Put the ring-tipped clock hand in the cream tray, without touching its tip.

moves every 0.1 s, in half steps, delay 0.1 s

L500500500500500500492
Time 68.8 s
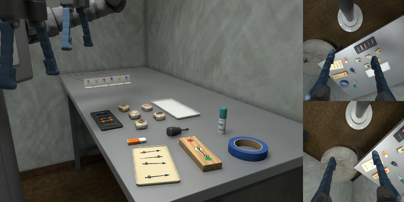C517 R436530383500600500525500597124e396482312 L440519461500600500525500597124e462476539

L510504495500494500500
L523512488499486502483
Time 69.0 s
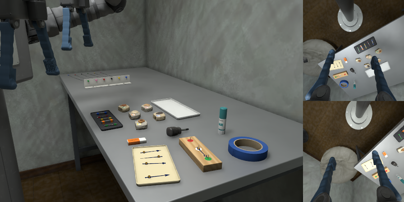C517 R436530383500600500525500597124e396482312 L440519461500600500525500597124e462476539

L545522479499476502500
L562530470499466502475
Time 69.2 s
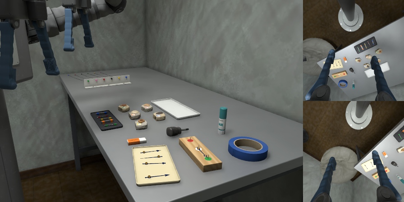C517 R436530383500600500525500597124e396482312 L442520460499600500520500598115e462476538

L573536462499458502500
L579538458499454502492
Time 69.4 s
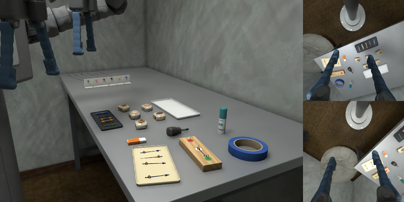C517 R436530383500600500525500597124e396482312 L448523457498600500510500599098e463478537

L580540459497454501500
L580540459497454501491
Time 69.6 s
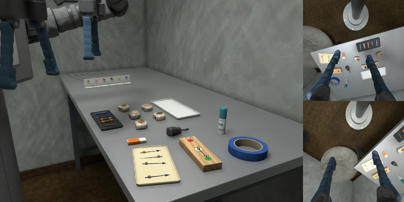C517 R436530383500600500525500597124e396482312 L454526453497600499497500600090e464480535

L580540460497454501500
L580540459497454501492
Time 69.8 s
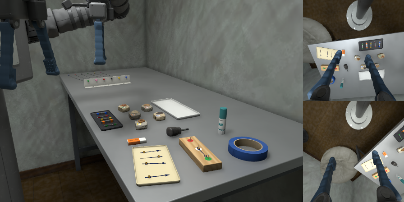C517 R436530383500600500525500597124e396482312 L461530450497600498483501599081e466482533

L579540458497452501500e516538469
L578540460496454501491
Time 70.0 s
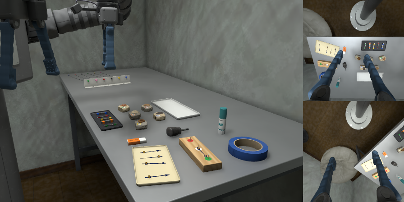C517 R436530383500600500525500597124e396482312 L468533447496600498470501595073e467484530

L578540460496454499500
L578540460496454499491
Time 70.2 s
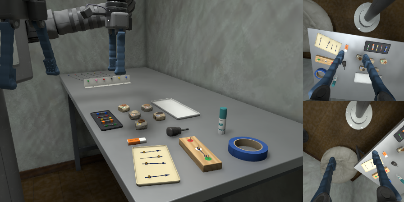C517 R436530383500600500525500597124e396482312 L475536443496600496457501590064e469488528

L578542460498454499500
L578542460496454501492
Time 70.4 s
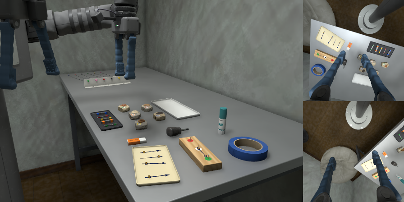C517 R436530383500600500525500597124e396482312 L481540440496600495445502583055e470490525

L576542459496454499500
L576542459496454499491
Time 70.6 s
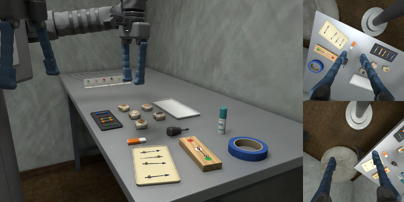C517 R436530383500600500525500597124e396482312 L488544437496600494434502575047e471493521

L575542461496454499500
L575542461496452499492e506540454
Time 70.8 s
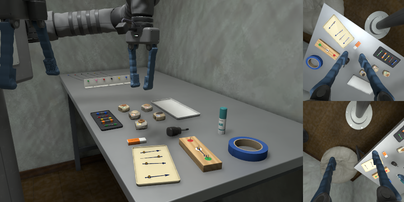C517 R436530383500600500525500597124e396482312 L494547433497600493424502566038e471495517

L575542463496452499500
L574542461496454499491
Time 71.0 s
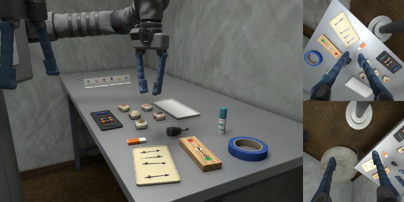C517 R436530383500600500525500597124e396482312 L501551430498600492416503554030e472498513

L574544461496454499500
L571546462494454498491
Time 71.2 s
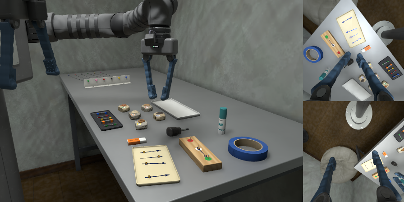C517 R436530383500600500525500597124e396482312 L507554427498600491409503542021e472501509

L570546464495454496500
L569546463495454496500
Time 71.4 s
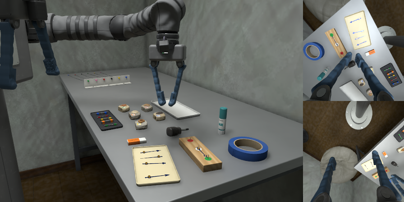C517 R436530383500600500525500597124e396482312 L513558424500599489404503529012e472504504

L569546463497454497500
L566548464497454497500
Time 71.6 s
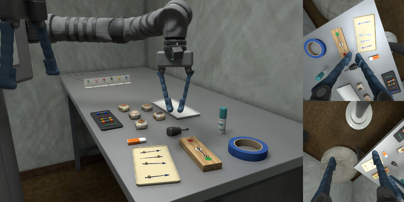C517 R436530383500600500525500597124e396482312 L519562421502599488401504516012e472506499

L563550466497454497500
L563550468496454494500
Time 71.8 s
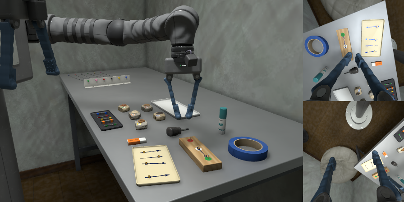C517 R436530383500600500525500597124e396482312 L525567418503599488400504503012e471508493

L555548472497456495500
L546544475497462495500
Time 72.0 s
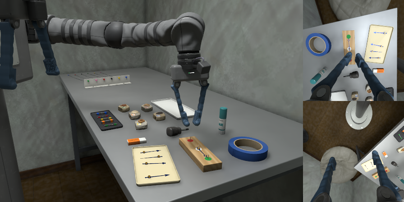C517 R436530383500600500525500597124e396482312 L530571415506599488401504489012e470510486

L533534481497470495500
L523528486497478495500
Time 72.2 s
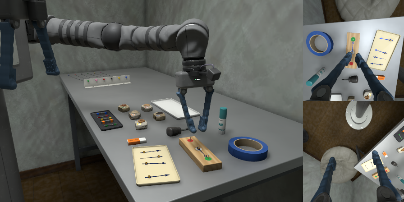C517 R436530383500600500525500597124e396482312 L533575413508599488403505478012e468511480

L513518492499486497500
L508510496
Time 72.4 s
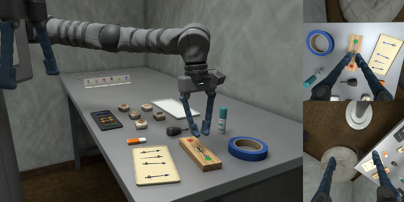C517 R436530383500600500525500597124e396482312 L535577413509599488404506472012e467512477

hold
hold
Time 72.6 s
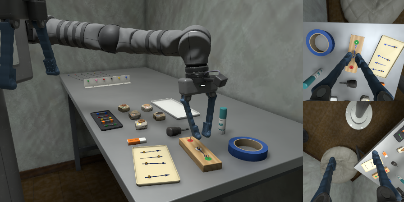C517 R436530383500600500525500597124e396482312 L536578412510599489405506470012e467513475

hold
L498516499497502501500
L498530499496504505500
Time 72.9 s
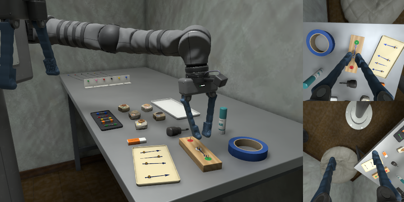C517 R436530383500600500525500597124e396482312 L536578412510599488405506470012e467513475

L497538501496504507500
L498534499498502508500
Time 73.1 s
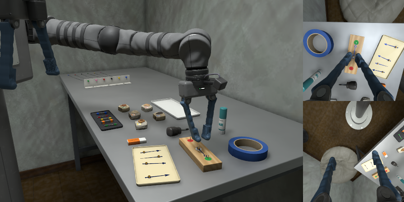C517 R436530383500600500525500597124e396482312 L536581412508599487404504471012e466514475

L498534499
L498534499
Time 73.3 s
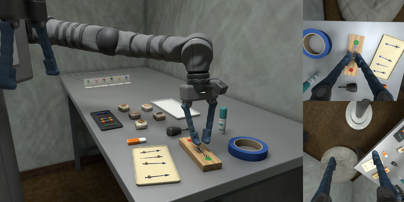C517 R436530383500600500525500597124e396482312 L535584412506599486404502472012e465514472

L500530500
L500522500
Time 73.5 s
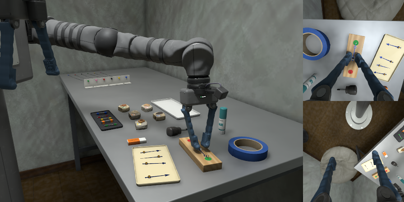C517 R436530383500600500525500597124e396482312 L535587412505599486404501472012e464515470

hold
hold
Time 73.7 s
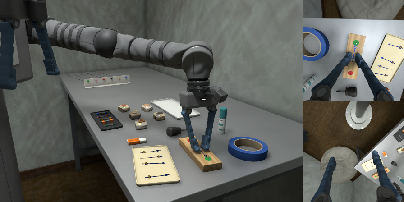C517 R436530383500600500525500597124e396482312 L535588412505599486404501472012e464516469

hold
L500506500500500500495
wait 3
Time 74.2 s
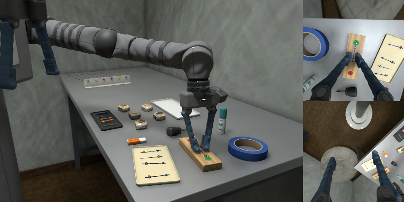C517 R436530383500600500525500597124e396482312 L535588412505599486404501472012e464516469

hold
hold
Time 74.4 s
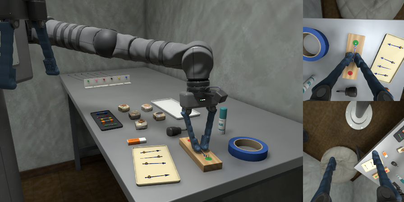C517 R436530383500600500525500597124e396482312 L535588412505599486404501472005e464516468

L500498500
L500490500
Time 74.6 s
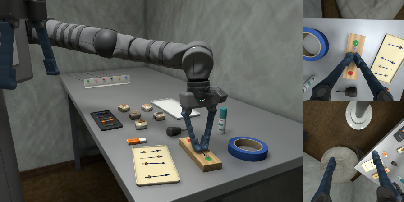C517 R436530383500600500525500597124e396482312 L535588412505599486404501472004e464516468

L500484500
hold
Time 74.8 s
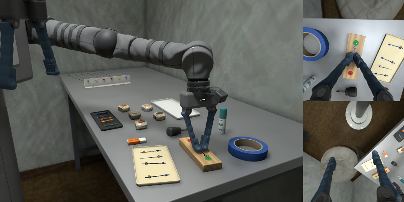C517 R436530383500600500525500597124e396482312 L535588412505599486404501472004e464516469

hold
hold
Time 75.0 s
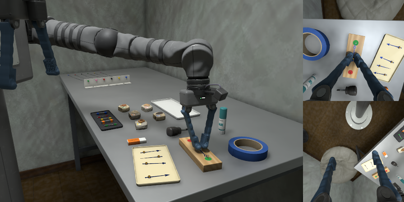C517 R436530383500600500525500597124e396482312 L535586412505599486404501472004e464515470

hold
hold
L500500500500500500509
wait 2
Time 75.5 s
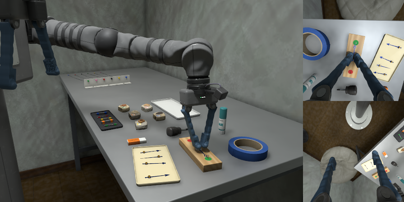C517 R436530383500600500525500597124e396482312 L535586412505599486404501472004e464515470

hold
L500502500
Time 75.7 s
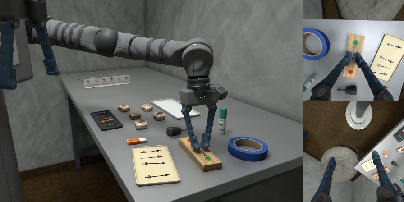C517 R436530383500600500525500597124e396482312 L535586412505599486404501472013e464515470

L500506500499498502500
L500512500499496502500
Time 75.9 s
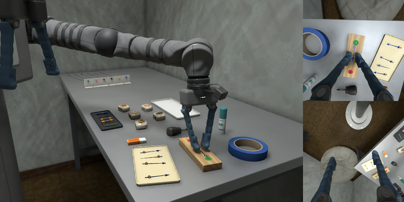C517 R436530383500600500525500597124e396482312 L535586412505599486404501472013e464515470

L500514500
L499512502
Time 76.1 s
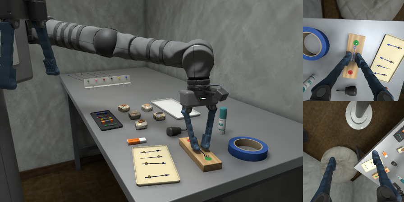C517 R436530383500600500525500597124e396482312 L535587412505599486404500471013e464515468

L500508500
hold
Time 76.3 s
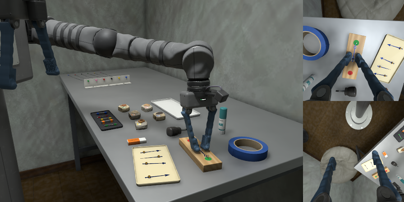C517 R436530383500600500525500597124e396482312 L535588412505599486405500470013e463516468

L500506500
hold
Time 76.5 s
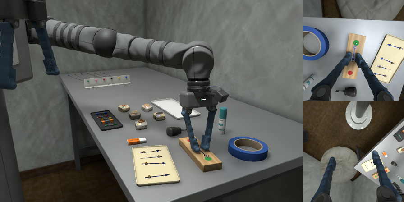C517 R436530383500600500525500597124e396482312 L535588412505599486405500470013e463516468

hold
L500506500500500500494
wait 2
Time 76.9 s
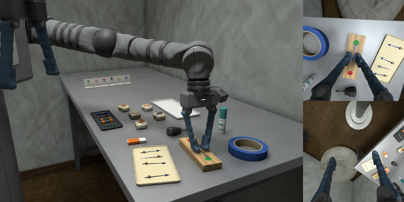C517 R436530383500600500525500597124e396482312 L535588412505599486405500470013e463516468

hold
L500502500
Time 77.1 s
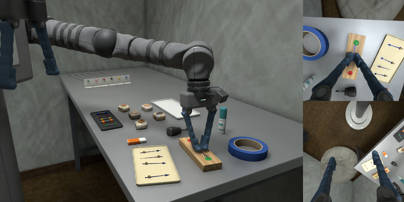C517 R436530383500600500525500597124e396482312 L535588412504599486405500470004e463516468

L500492500
L500486500
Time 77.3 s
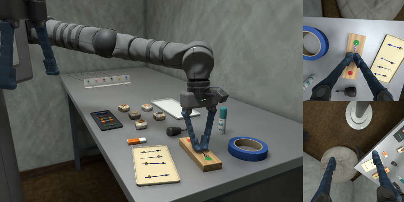C517 R436530383500600500525500597124e396482312 L535588412505599486405500470004e463516468

L500484500
hold
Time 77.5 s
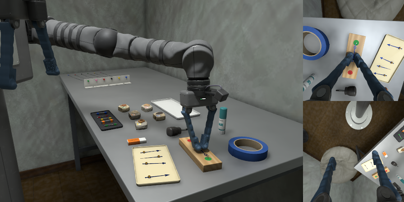C517 R436530383500600500525500597124e396482312 L535587412505599486405500470004e464516469

hold
hold
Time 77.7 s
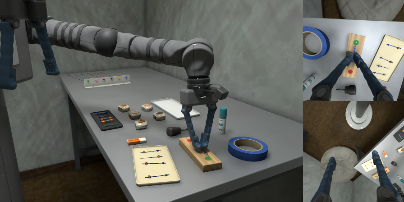C517 R436530383500600500525500597124e396482312 L535586412505599486405500470004e464515469

L500490500
L500480500
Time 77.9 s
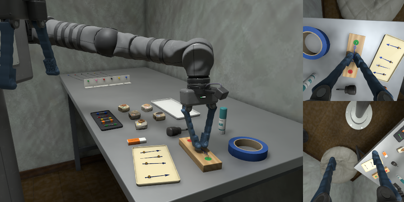C517 R436530383500600500525500597124e396482312 L535586412505599486405500470004e464515469

L500468500
L500466500499502502500
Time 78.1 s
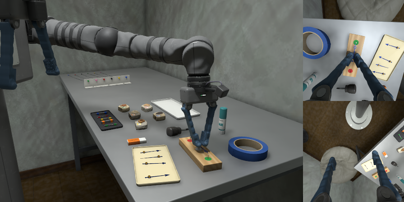C517 R436530383500600500525500597124e396482312 L535584412505599486405500470004e464515470

L495470496499508502500
L489476494500518500500
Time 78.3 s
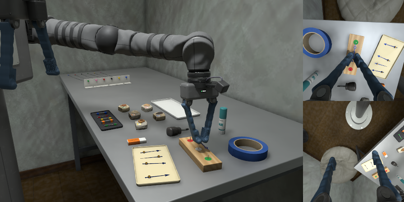C517 R436530383500600500525500597124e396482312 L535581412504599486404500471004e465513471

L480482489500530500500
L475486488500538500500
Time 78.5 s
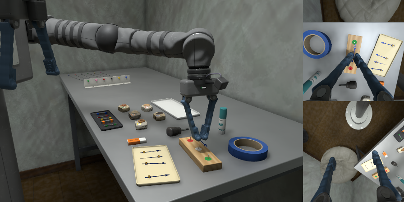C517 R436530383500600500525500597124e396482312 L534579412504599486403500476004e465512471

L471488485500544500500
L469490484500546500500
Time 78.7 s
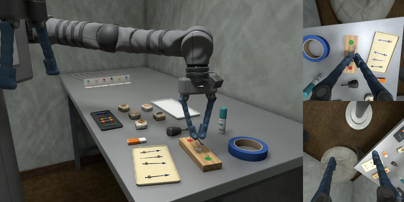C517 R436530383500600500525500597124e396482312 L532578410502599485401500487004e466512472

L469492484501546503500
L469494484499546502500
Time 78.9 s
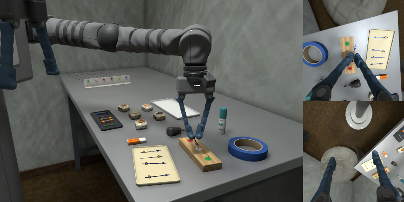C517 R436530383500600500525500597124e396482312 L529577409500599485400500501004e466511473

L470496482499546502500
L471498485500546500500
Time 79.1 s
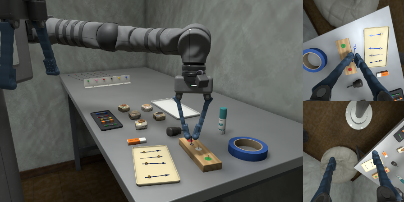C517 R436530383500600500525500597124e396482312 L527577408498599486401500515004e466511472

L471498485500546500500
L469500484500546500500
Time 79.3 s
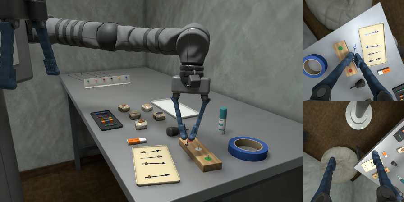C517 R436530383500600500525500597124e396482312 L525577406496599486404500528004e466511472

L469500484500546500500
L469502484500546500500
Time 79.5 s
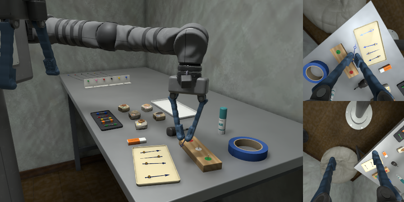C517 R436530383500600500525500597124e396482312 L522577405494599487409500541004e466510472

L469502484500546500500
L471504486500546500500
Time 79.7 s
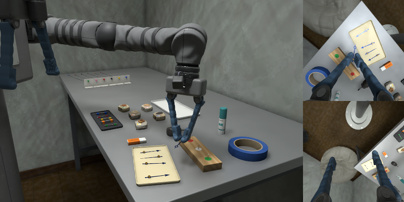C517 R436530383500600500525500597124e396482312 L519577403493599488415500553004e465510471

L471506485499546502500
L471506485499546502500
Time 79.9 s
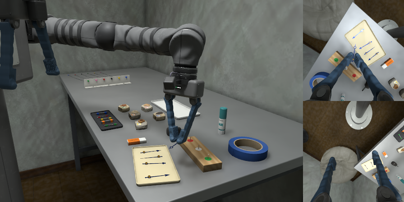C517 R436530383500600500525500597124e396482312 L517577402491599489423500564004e465510470

L471508485502544501500
L471510486502544501500
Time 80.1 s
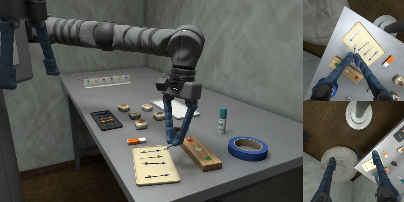C517 R436530383500600500525500597124e396482312 L515578401489599490433500574004e464510468

L469512484500546500500
L469514484500546500500
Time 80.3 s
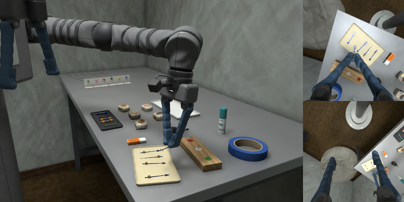C517 R436530383500600500525500597124e396482312 L512578400488599492443500582004e463510466

L471518485500546500500
L471520485500546500500
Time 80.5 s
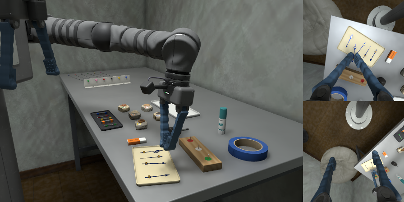C517 R436530383500600500525500597124e396482312 L510580398487599494455500589004e463510465

L473524485500542500500
L476528488500538500500
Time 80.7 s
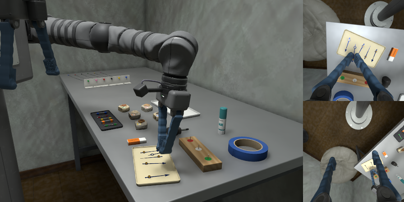C517 R436530383500600500525500597124e396482312 L507581397486599495468500595004e462511463

L480534489500530500500
L485536493500522500500
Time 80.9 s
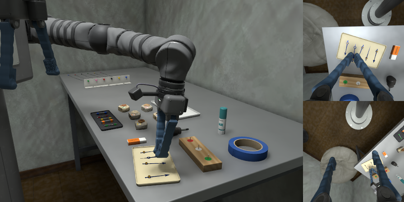C517 R436530383500600500525500597124e396482312 L505584396486599497478500598004e461512462

L492528498500512500500
hold
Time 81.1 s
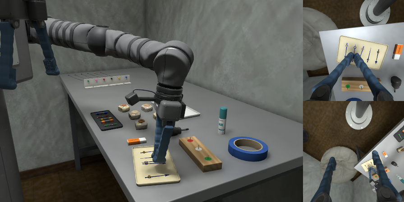C517 R436530383500600500525500597124e396482312 L504587395486599498485500599004e460513461

hold
hold
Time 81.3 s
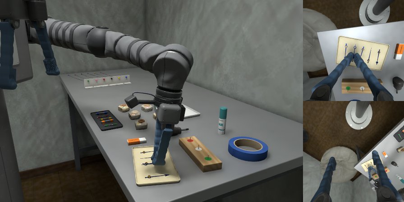C517 R436530383500600500525500597124e396482312 L504588395486599498486500599004e460514460

L500512500500502500500
L498524499500504500500
L498528499
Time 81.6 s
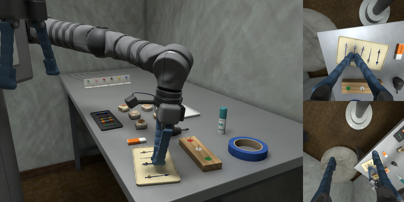C517 R436530383500600500525500597124e396482312 L504588395486599498486500599004e460514460

L499522497
L502512501
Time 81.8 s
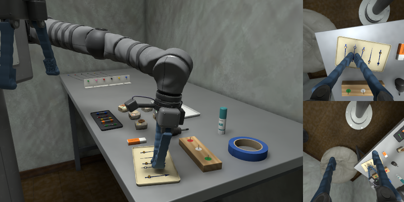C517 R436530383500600500525500597124e396482312 L503591395485599498487500599004e459516459

hold
hold
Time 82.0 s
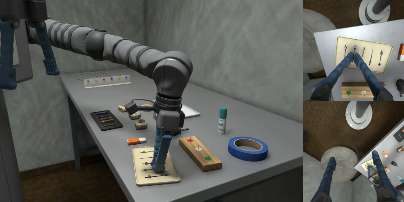C517 R436530383500600500525500597124e396482312 L503592395485599498487500599004e458516458

L500500500
hold
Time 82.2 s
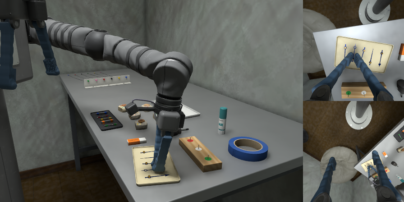C517 R436530383500600500525500597124e396482312 L504593395486599498487500599004e458516458

L500500500500500500507
hold
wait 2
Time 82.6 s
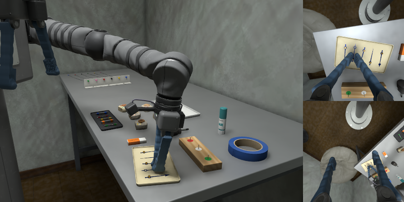C517 R436530383500600500525500597124e396482312 L504593395486599498487500599005e458516458

L500500500
L500486500
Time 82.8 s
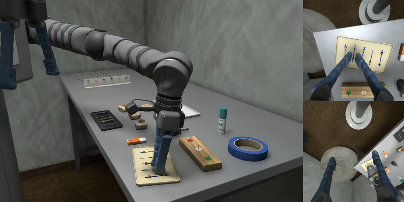C517 R436530383500600500525500597124e396482312 L504592395486599498487500599013e458516458

L500466500
L500432500e515470519
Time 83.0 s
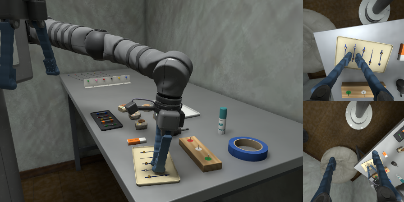C517 R436530383500600500525500597124e396482312 L504591395486599498487500599013e458516459

L500406500500500500540
L498392499500500500540
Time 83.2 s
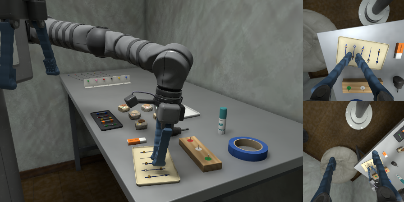C517 R436530383500600500525500597124e396482312 L504586395486599498487500599013e460514460

L500398500500500500540
L498418499500500500540
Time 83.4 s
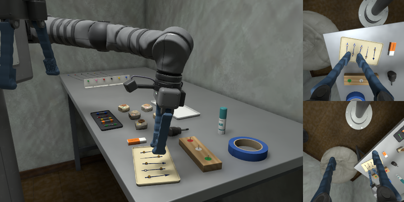C517 R436530383500600500525500597124e396482312 L504576395486599498487500599031e461510462

L498442499
L498466499
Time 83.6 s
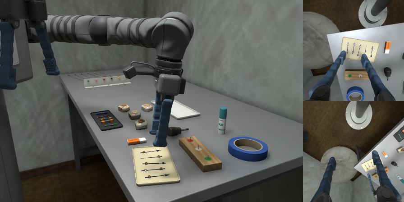C517 R436530383500600500525500597124e396482312 L504569395486599498487500599053e462505463

hold
hold
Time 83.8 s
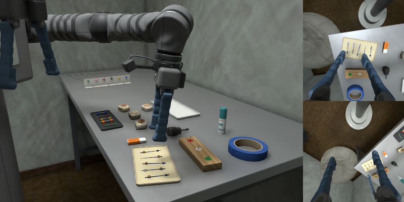C517 R436530383500600500525500597124e396482312 L504567395486599498487500599060e462503463

hold
hold
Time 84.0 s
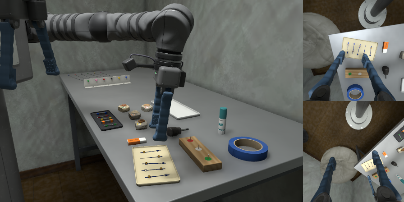C517 R436530383500600500525500597124e396482312 L504566395486599498487500599060e462502463

hold
hold
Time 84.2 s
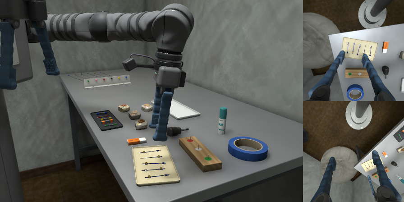C517 R436530383500600500525500597124e396482312 L504566395486599498487500599060e462502463

hold
hold
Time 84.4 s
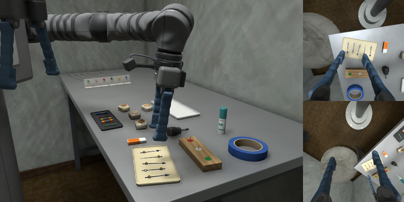C517 R436530383500600500525500597124e396482312 L504566395486599498487500599060e462502463

hold
hold
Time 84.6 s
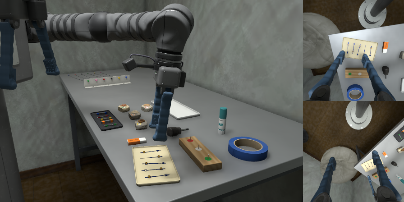C517 R436530383500600500525500597124e396482312 L504566395486599498487500599060e462502463

done
